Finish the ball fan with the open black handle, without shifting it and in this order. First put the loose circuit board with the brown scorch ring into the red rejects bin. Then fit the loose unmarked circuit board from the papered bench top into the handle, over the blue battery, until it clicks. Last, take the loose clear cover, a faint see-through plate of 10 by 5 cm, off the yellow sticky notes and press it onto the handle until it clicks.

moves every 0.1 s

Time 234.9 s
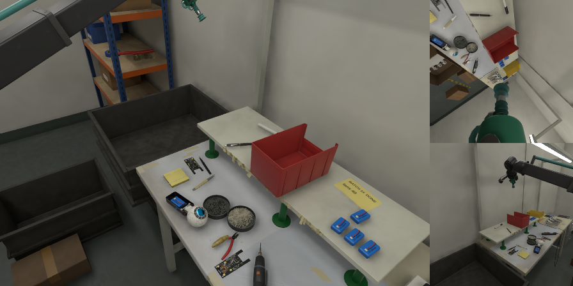C536 R492548468557577470579460546040e448520466

hold
R501505495501500500500
R503514487503499501500
R504522479508498501500
R505525475514497502500
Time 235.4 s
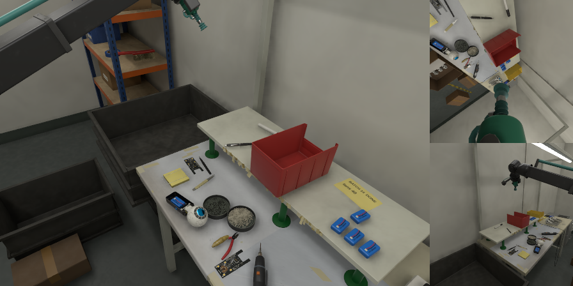C536 R493555462556579477579457545040e449524459

R504526475517497503500
R505527475519496503500
R505527475519496502500
R505527474519497502500
R505528473519497501500
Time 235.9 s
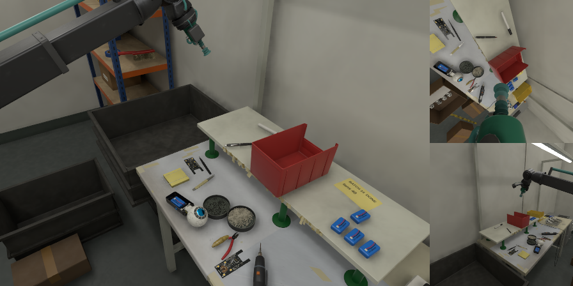C536 R496569449553584508578448533040e451534433

R506530472520497500500
R506532470519497498500
R506535467517498497500
R506536465511500497500
R507538464505502499500
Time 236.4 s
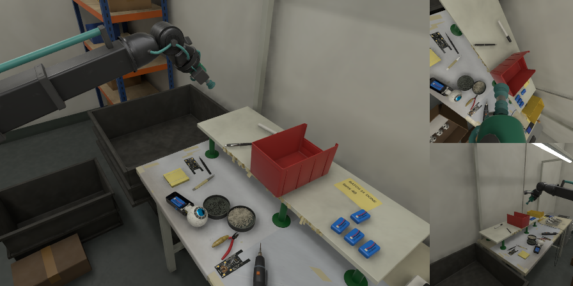C536 R499587432555577532576437519040e451553406

R508539464501503499500
R508541462499504499500
R507540462499504500500
R507540463499504500500
R508540462499504499500
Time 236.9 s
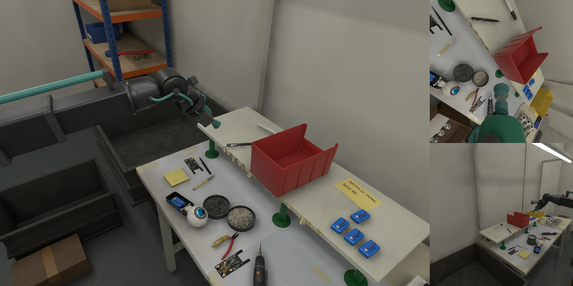C536 R503608413558576528576437515040e452572390

R507539462498504499500
R507540462498505500500
R507540463499505500500
R507540463499504500500
R507540462498504500500
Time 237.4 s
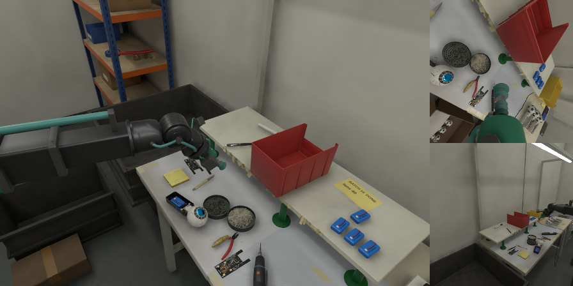C536 R507629393560577522577437510040e454590375

R507539463497504503500
R507538465495504509500
R507534468493504514500
R506532470492504517500
R506531471493504518500
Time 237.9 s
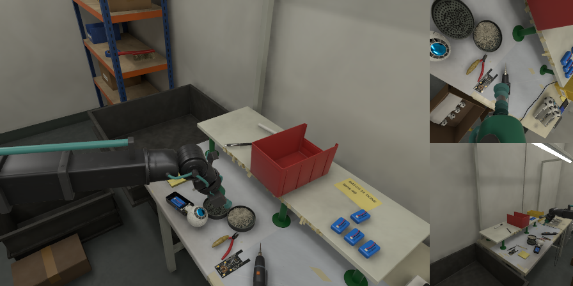C536 R510648375544589509589455510040e463602365

R505530474495503518500
R505530476496503519500
R504530478497502519500
R504531480497502519500
R504533482497501519500
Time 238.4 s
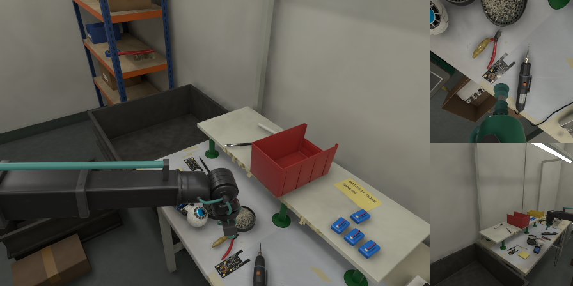C536 R513664363512599502599488508040e481611358

R503533486498501515500
R502531492499501509500
R500521497499500505500
R500509499
R500502500500500500500
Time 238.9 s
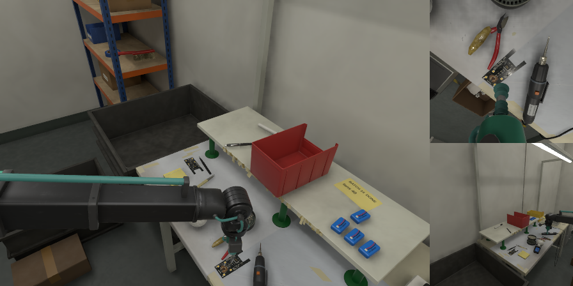C536 R514675360500600500600500508040e490622356

hold
hold
R500505500
R500513500
R500521500
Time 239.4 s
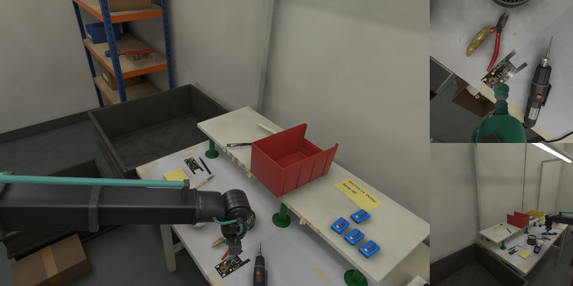C536 R514679360500600500600500508040e489624356

R501527500500500500460
R500526499
R500522499
R500516500
R500511500
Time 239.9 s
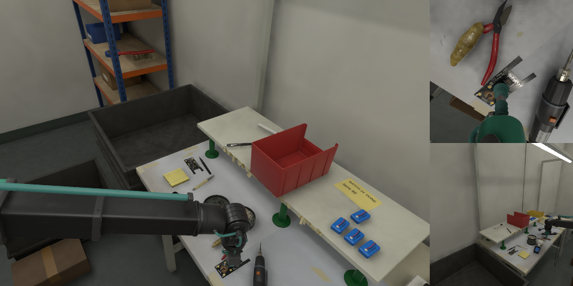C536 R514690360500600500600500508000e490635356

R500507500
hold
hold
R501493500
R501482501
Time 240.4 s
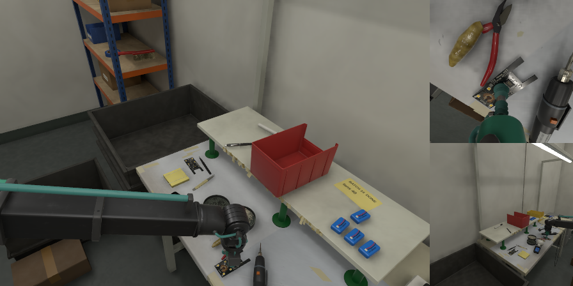C536 R514689360500600500600500508000e490635356

R502469503500501497500
R503462505501503493500
R505460507503504488500
R507461508504505485500
R508464509505506483500
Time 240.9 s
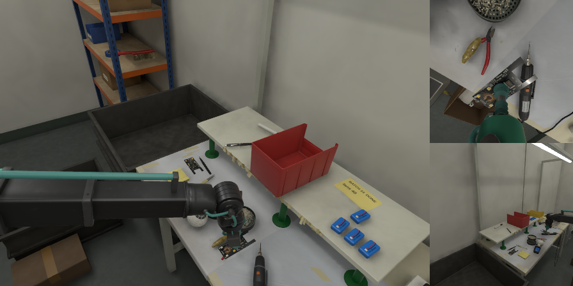C536 R516670363518598504598482501000e484619357

R509465511505506482500
R509464511506506482500
R509465511506506482500
R509466511507506483500
R510464513508505483500
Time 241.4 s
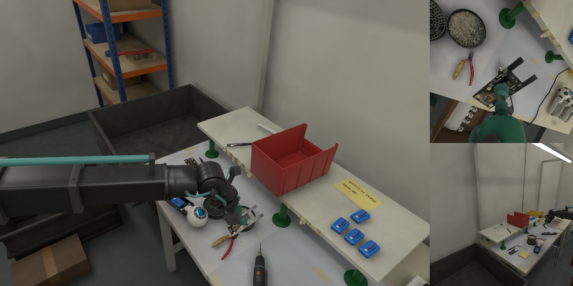C536 R521651369549587510587453487000e474607359

R512463515508505484500
R516462519509506487500
R520462524509506493500
R525463530508506498500
R529468535507506503500
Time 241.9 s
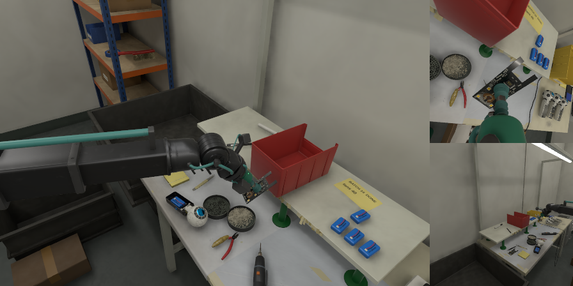C536 R531632382562577516577444470000e475595366

R530475537507506506500
R529483535505506511500
R526488533502505515500
R525493530500505518500
R524495530499505519500
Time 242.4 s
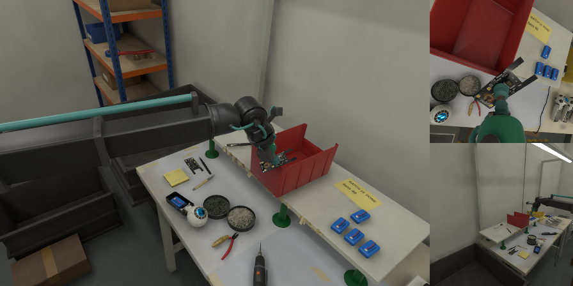C536 R545624399544589515584465459000e497583383

R524498530498506519500
R524500530497506519500
R525500530496506518500
R525500530496506518500
R525501530495506517500
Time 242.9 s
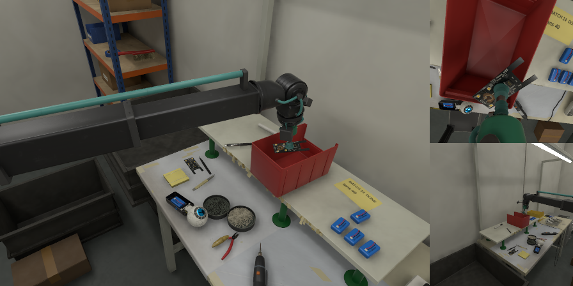C536 R558624415513599505587491451000e525578402

R526503531495506516500
R527513534497506511500
R527526533499505506500
R520540524
R512549514500501500500
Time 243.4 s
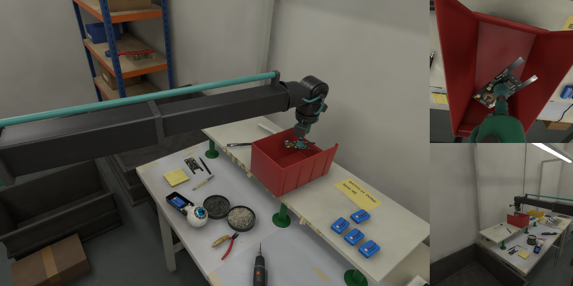C536 R570637430499600500583501444000e546586420

R504550506
R501549502
R500540500
R500532500
R500523500
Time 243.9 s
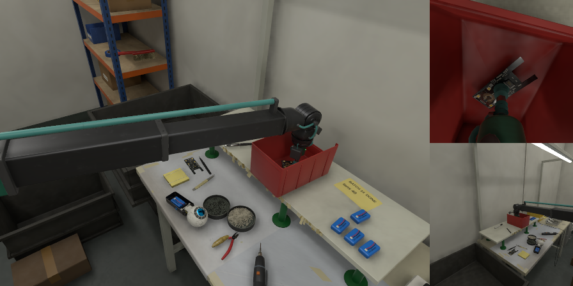C536 R570658431500600500583500444000e547607421

R500516500500500500530
R500508500
hold
hold
hold
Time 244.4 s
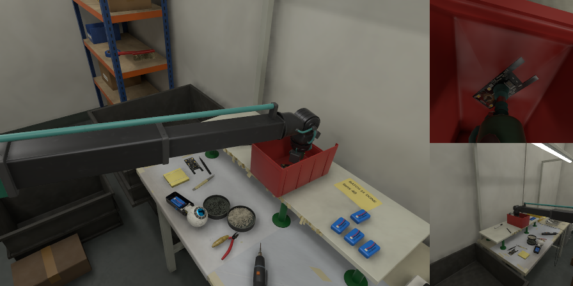C536 R570661431500600500583500444040e547611421

hold
hold
hold
R500491500
R500481500
R500469500
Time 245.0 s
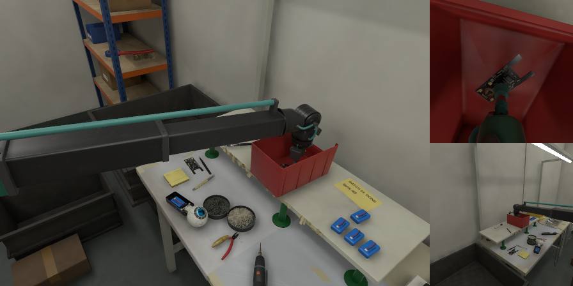C536 R570656431500600500583500444040e547607421

R500461500
R499453500
R497449501
R489449505
R479455510501500499500
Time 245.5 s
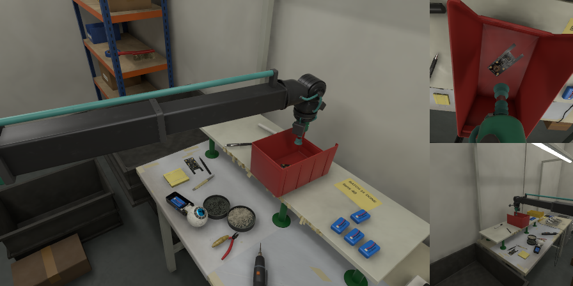C536 R567631432500600500583500444040e545586422

R469468514503500494500
R463480516505500489500
R461492516507500485500
R462497516508500483500
R463500515509500483500
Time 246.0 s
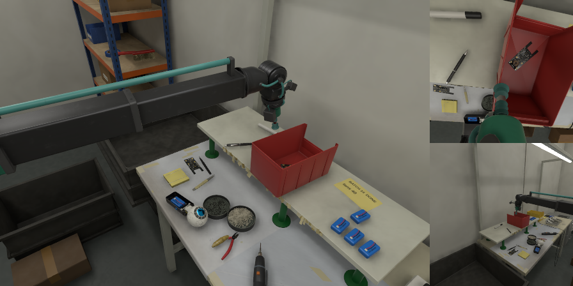C536 R548624440523597511582487444040e518578424

R464501516510500484500
R464503516510500484500
R465504515510500484500
R463508516511500484500
R463510516511499486500
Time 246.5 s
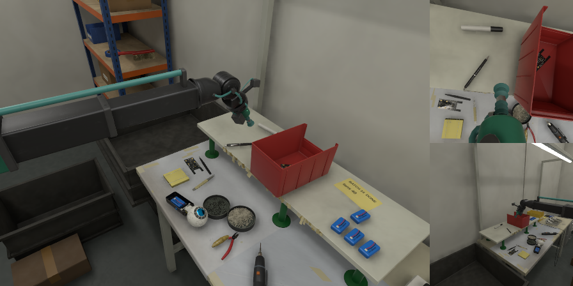C536 R529626448549582528576475440040e487586422

R459515518509499490500
R456520519506499495500
R456525520504499500500
R459528518502499503500
R461530517498499508500
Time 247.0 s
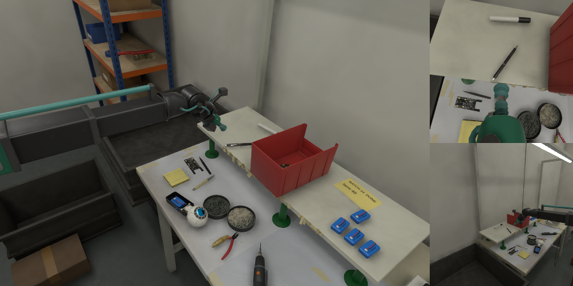C536 R507638458551578536576478439040e463598426

R466529514495499512500
R471529513492499515500
R473528512490499516500
R474526512489500516500
R474527511489500516500
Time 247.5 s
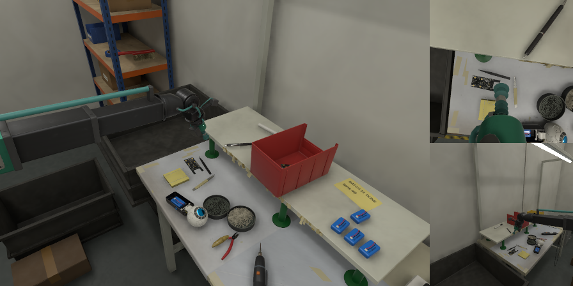C536 R492653465528593522581489442040e459605437

R474528511489500516500
R474528511489500515500
R477531510488500515500
R481534508489500514500
R487533506492500510500
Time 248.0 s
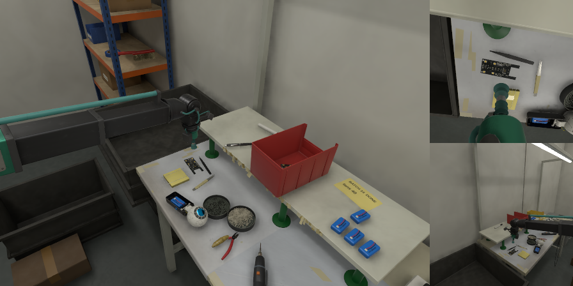C536 R480669470503600503583499444040e460616451

R493528503496500505500
R498516500498500502500
R500506500
hold
hold
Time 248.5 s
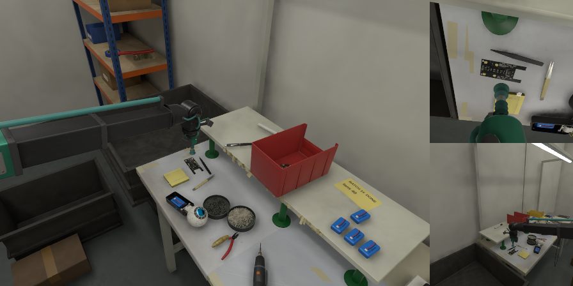C536 R479675470500600500583500444040e460623454

R500507500
R500516500
R500524500
R500528500500500500460
R500524500
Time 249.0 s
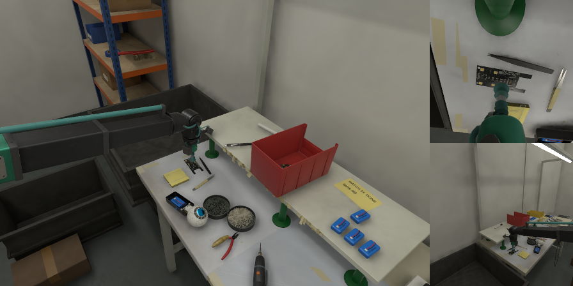C536 R479686470500600500583500444040e460631454

R500519500
R500513500
R500509500
R500505500
hold
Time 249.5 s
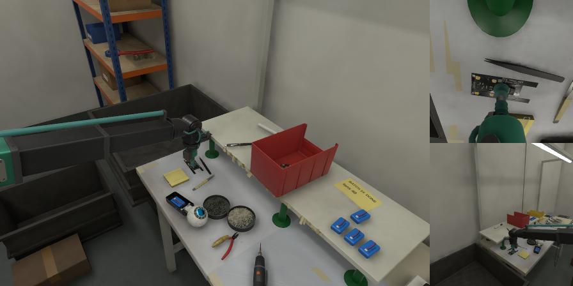C536 R479691470500600500583500444000e460636454

hold
R500493500
R500483500501500499500
R500472500504499496500
R500465498506498492500
R499464493508497488500
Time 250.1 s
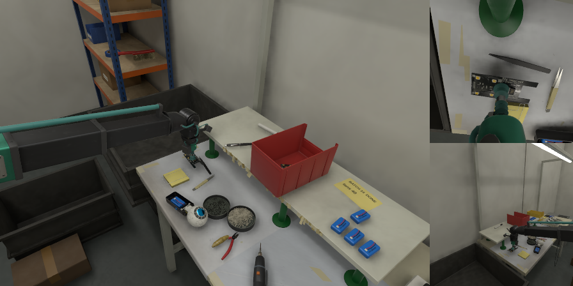C536 R479681470506600504583498445000e458627451

R498465488510496486500
R496470479511496485500
R495479471511496486500
R494487464510496486500
R493494459508496487500
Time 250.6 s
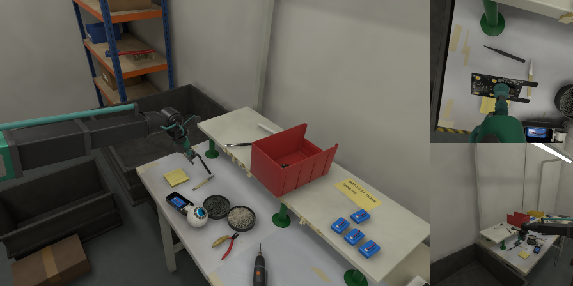C536 R477667458529593524585486449000e444618430

R493498457502496493500
R492500454495496499500
R493500456489496505500
R493500460486497509500
R494500462484498510500
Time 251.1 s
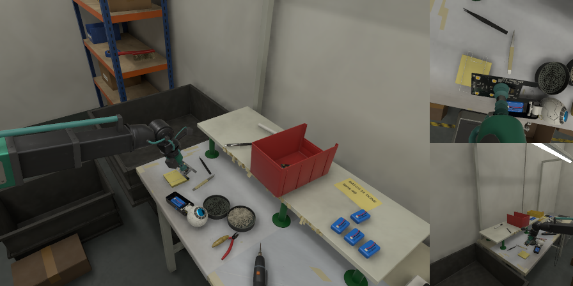C536 R473667435528595517588482457000e440616413

R494501463484498511500
R494503463485497511500
R494506464486497510500
R495512472490498507500
R496516481494499505500
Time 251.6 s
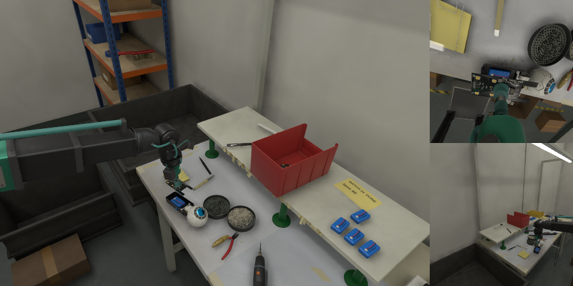C536 R470669417511599494593487465000e444617407

R499512491
R500504497499500501500
hold
hold
R501511499
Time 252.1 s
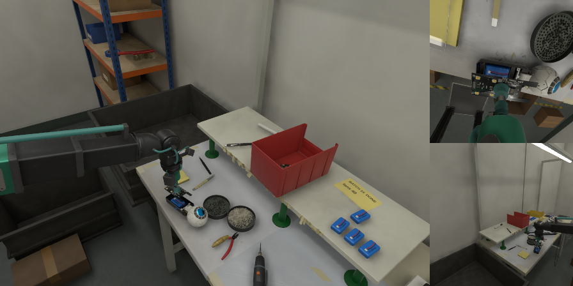C536 R470672415509599491593489466000e445619406

R502521498
R502524498
R502520499
R501515499
R501510499
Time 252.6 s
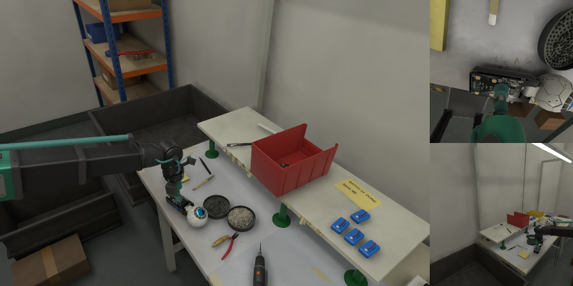C536 R470683414509599491593489466000e446628405

R501506500
R500504500
R500504500502500502500
R500503500503500504500
R500504500504500504500
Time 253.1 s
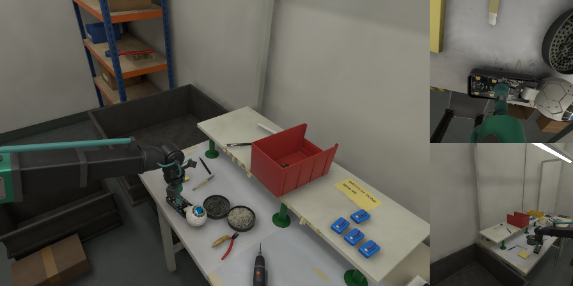C536 R471685414506600494593492465000e447630404

R500504500504500504500
R499504500504500504500
R500505500503500503500
R500506500502500502500
R500508500
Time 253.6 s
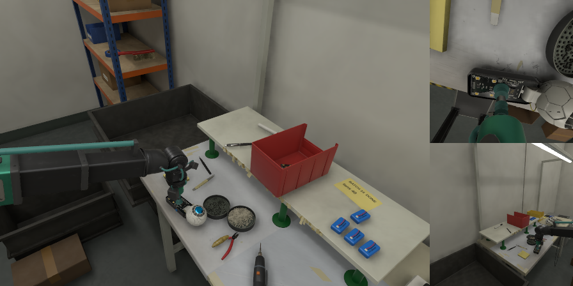C536 R470685414501600500594499465000e449631402

R500510501
R500511501
R500512501
R500512500
R500513500
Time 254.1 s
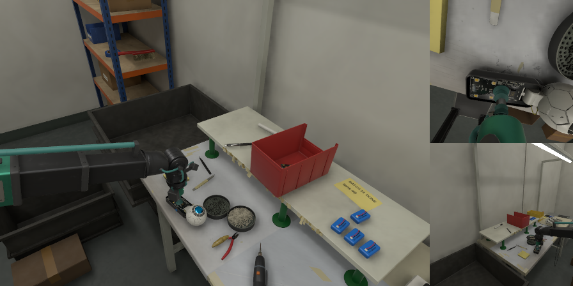C536 R470687414501600500594499465000e450632402

R500513500
hold
hold
R500509500
R500506500
R500503500
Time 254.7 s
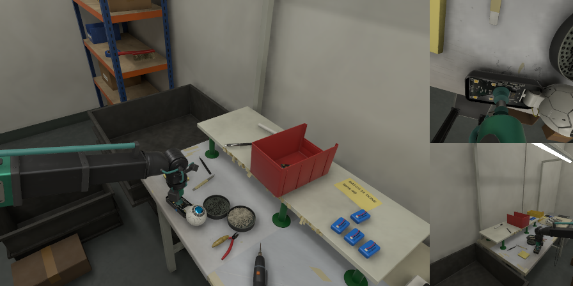C536 R470688414500600500594500465000e450633402

R500501499499500499500
R501499499497500498500
R501497499496500497500
R501496500496500496500
R500495500496500496500
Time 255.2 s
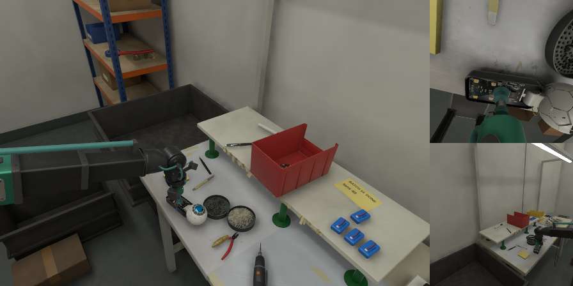C536 R471686414505600495594493465000e448632403

R500496500497500497500
R500497500
hold
hold
hold
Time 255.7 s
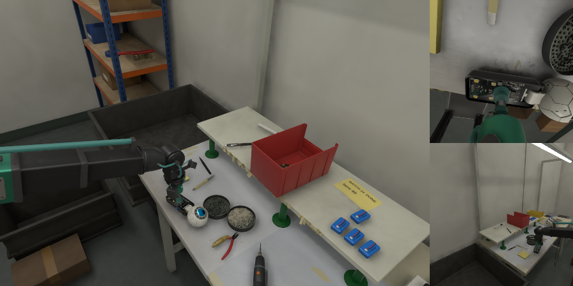C536 R471685414507599493593491466000e447631405

hold
R500501500
R500502499501500500530
R500502500501500501500
hold
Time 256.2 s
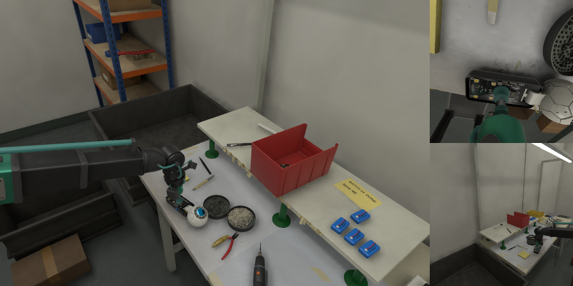C536 R471686414507600493593491465000e447631404

R500499500
R500498500
R500496500
R500494500
R499492500
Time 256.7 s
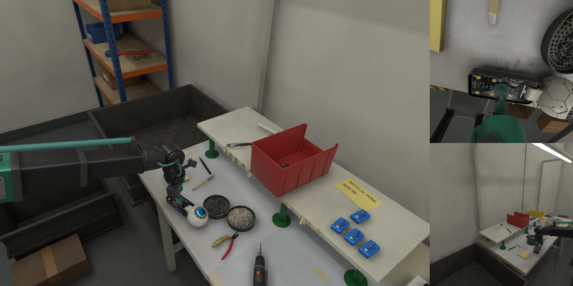C536 R471684414506600493593492465040e447629404

R499489501
R499483502
R499478504501500499500
R497472511505500498500
R495468521509499496500
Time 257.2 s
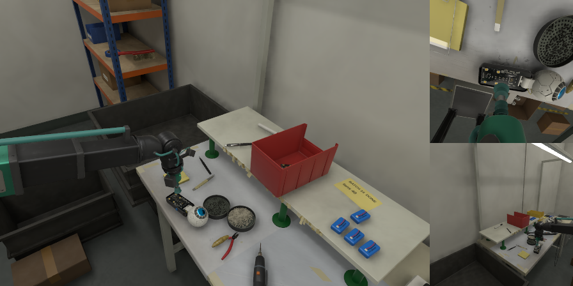C536 R470672417508600498593491465040e445621405

R494475532511499495500
R494484541510499495500
R494493546504499499500
R494499548499499504500
R495504546495500508500
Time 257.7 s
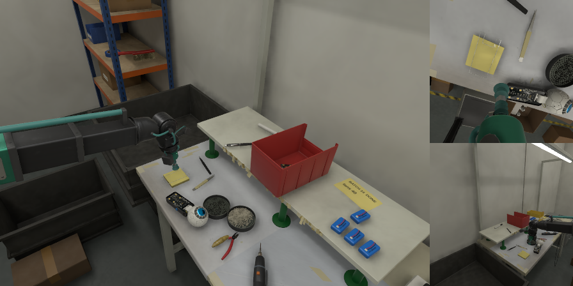C536 R466667439509599506594493466040e441614419

R495508542494500509500
R496513531495499507500
R498516517497499505500
R499511505
hold
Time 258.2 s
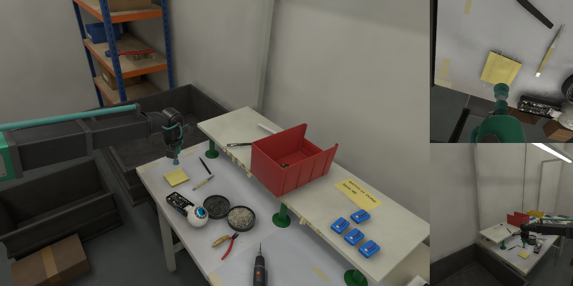C536 R465672450500600500594500467040e446619435

hold
hold
R501508500
R500517500
R500525500
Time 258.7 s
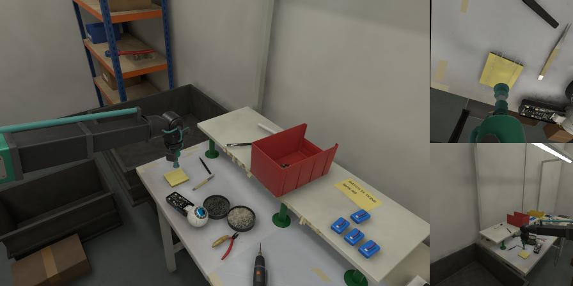C536 R465677450500600500594500467040e446622435

R500527500500500500460
R500524500
R500519500
R500514500
R500510500
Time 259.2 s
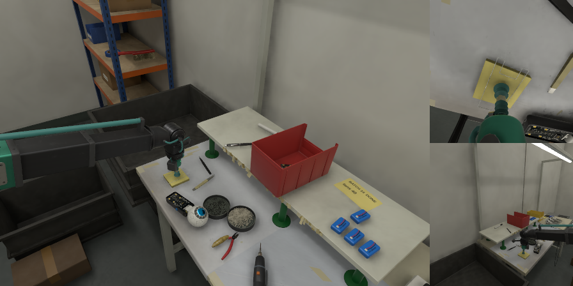C536 R465688450500600500594500467000e446632435

hold
R500502500
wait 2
R500492500500501500500
R500483500501502499500
R500475500503507497500
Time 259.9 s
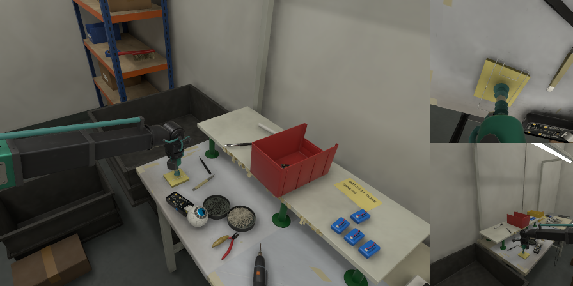C536 R465685451501600500594500466000e446630434

R499473500504512495500
R500475499505515494500
R501477497506517494500
R502479492507518495500
R502481489507517495500
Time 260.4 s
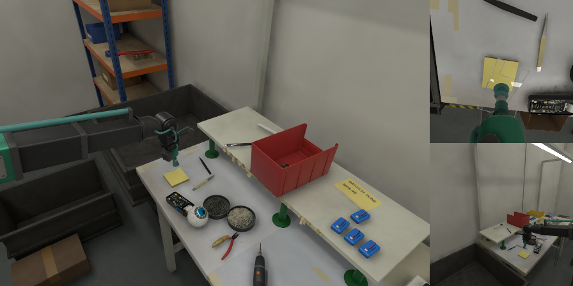C536 R465672449511599508581496442000e441620429

R503486485508517495500
R503490482508517495500
R504494479508517496500
R504497477507517497500
R504499476506518500500
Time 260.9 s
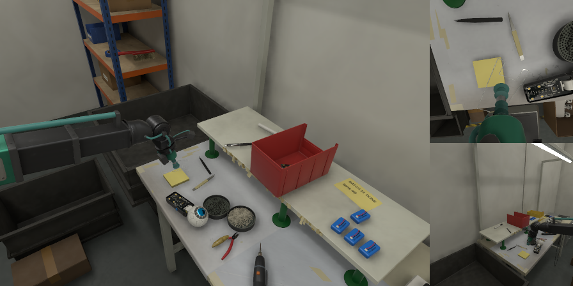C536 R467667439522596517559500419000e436616416

R504500477504518502500
R504500477501518504500
R504500477499518506500
R504500477497517507500
R505500477496518507500
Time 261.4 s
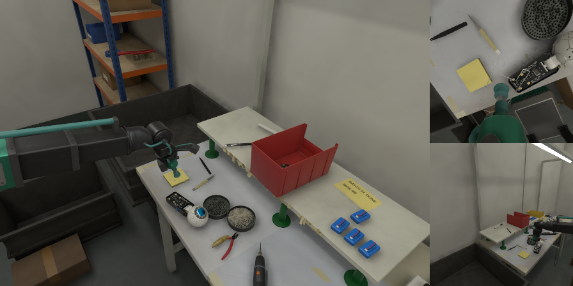C536 R469667427520597511530505405000e439615408

R505501478496517507500
R504502478496518507500
R503506479495518506500
R503510480495518505500
R503517484495516504500
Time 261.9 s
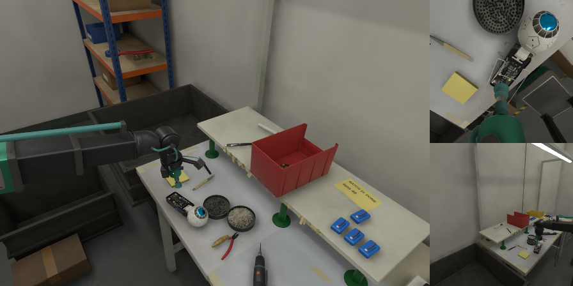C536 R471669416510599499498499400000e445617404

R503522487495513504500
R502522493497507503500
R501519497499503501500
R500511499
hold
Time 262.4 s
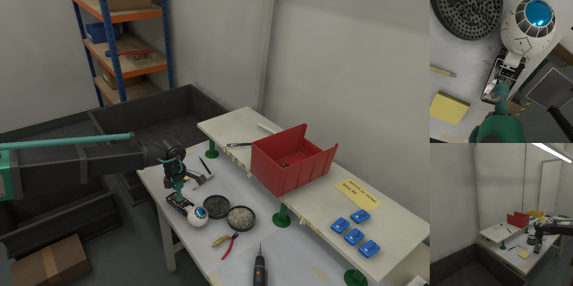C536 R472679412506600493485494401000e448625403

hold
R500502500501499498500
R500504500502499496500
R500505500
R500505499
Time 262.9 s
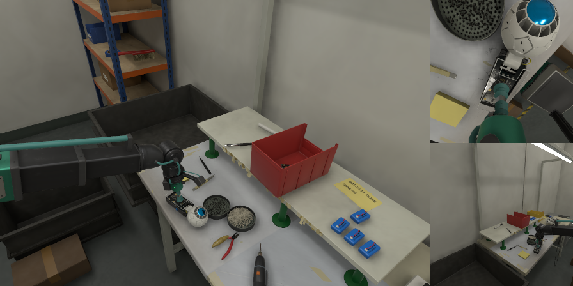C536 R472681412510599495486496401000e446626402

R501506500
R501506500
R501505500502500502500
R500505500504500504500
R500505500504500504500
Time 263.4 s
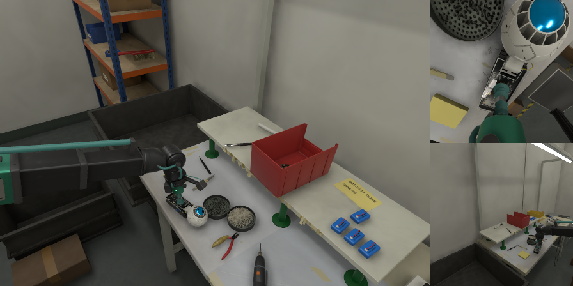C536 R472683412506600499486500401000e448629401

R500505500504500504500
R500507500
R500510500
R500512500
R500514500
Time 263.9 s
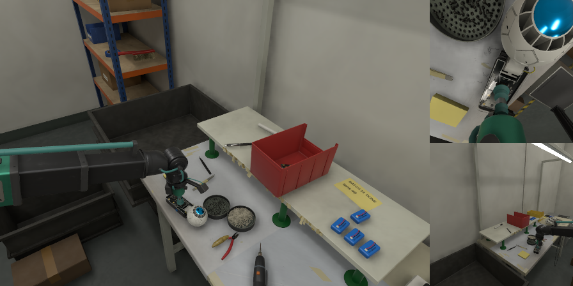C536 R472685412503600501486502401000e450630400

R500515500
R500515500
R500513500
hold
hold
R500509500500500500530
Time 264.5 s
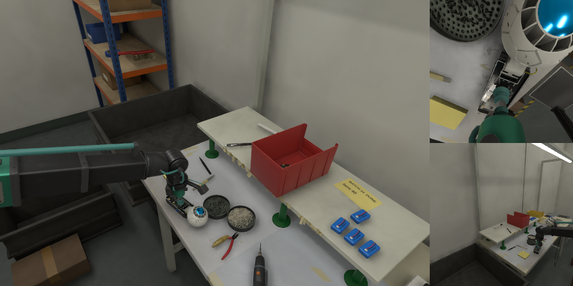C536 R472686412503600501486502401000e450631400

R500507500
R500504500
R500501500500500499500
R500498500499500498500
R500496500498500497500
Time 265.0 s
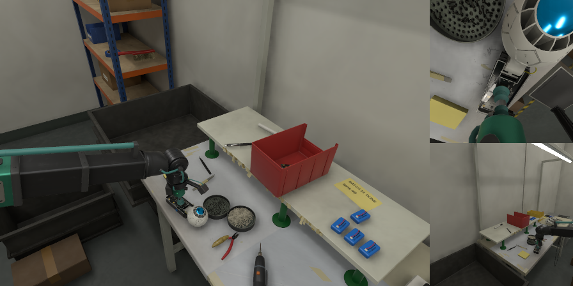C536 R472685412503600501486501401040e449630400

R499495500497500497500
R499496500497500497460
R500497500
hold
hold
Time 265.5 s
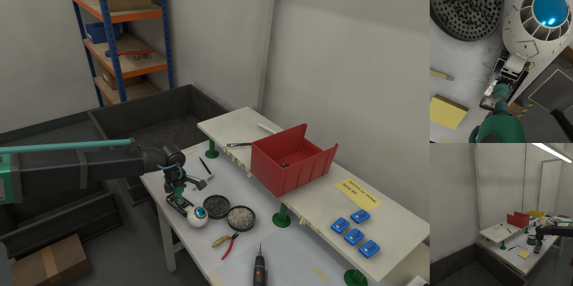C536 R472683412507600497486498401040e448629401

R500500500
R500499500499500499500
R500498500498500498500
R500498500497500497500
R500497500
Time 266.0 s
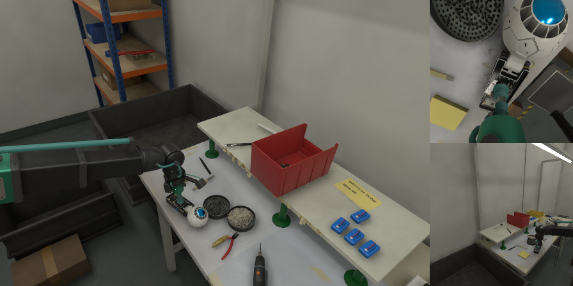C536 R472683412510599495486496401000e447628402

R500498500499500499500
hold
hold
R500501500
R500501500501500501530
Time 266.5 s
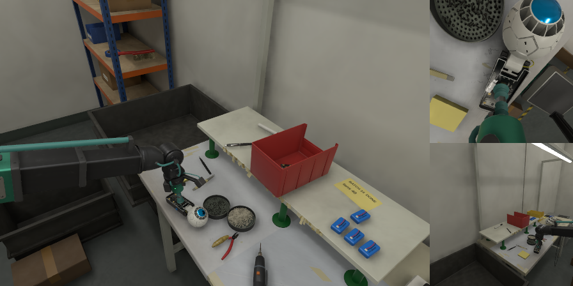C536 R472682412511599494486495401000e446628403

R500501500
R500500500501500501500
hold
R500499500
R500497500
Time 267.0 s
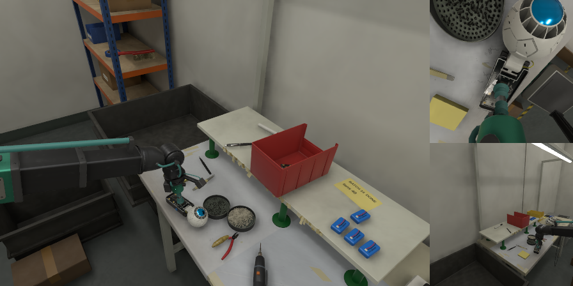C536 R472682412509599495486496401040e447628402

R500495500
R499493500
R499490501
R499484501
R500477500501500499500
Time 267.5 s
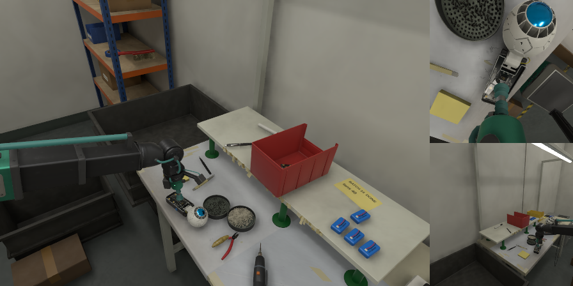C536 R472678412509599495486496401040e446624402

R499471499505500494500
R497466498509499490500
R495464497510499488500
R494464496511499487500
R493465496512499486500
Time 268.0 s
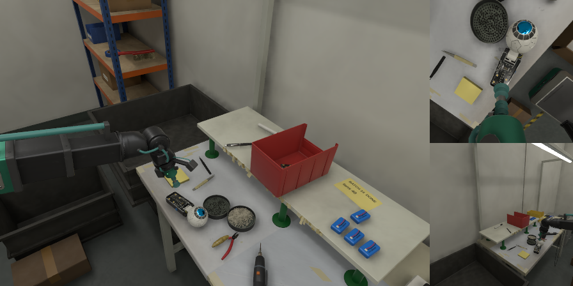C536 R470660411526596510488513402040e436610394

R492467495511499486500
R492471496509499489500
R493476497506500493500
R496487498503500497500
hold
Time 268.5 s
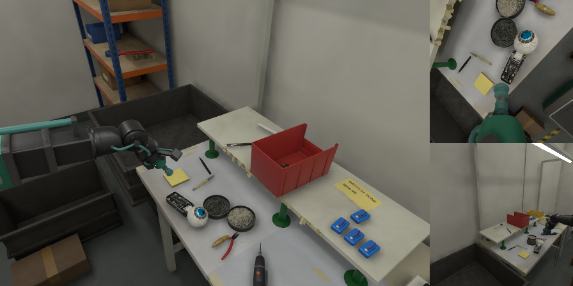C536 R466647409540589523492528404040e425601386

R500499500
hold
hold
hold
hold
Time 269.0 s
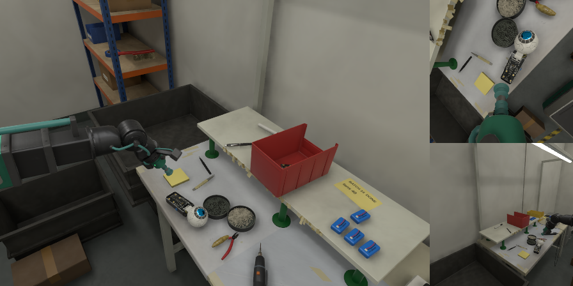C536 R466647409541588523492528404040e425601386

hold
hold
hold
hold
hold
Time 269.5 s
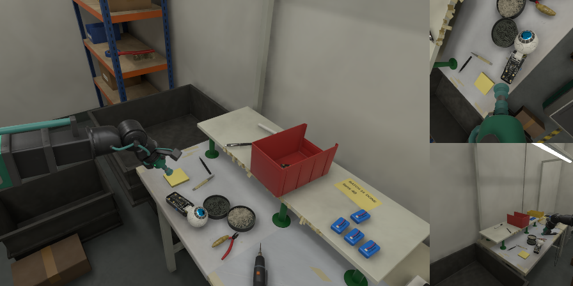C536 R466647409541588523492528404040e425601386

done
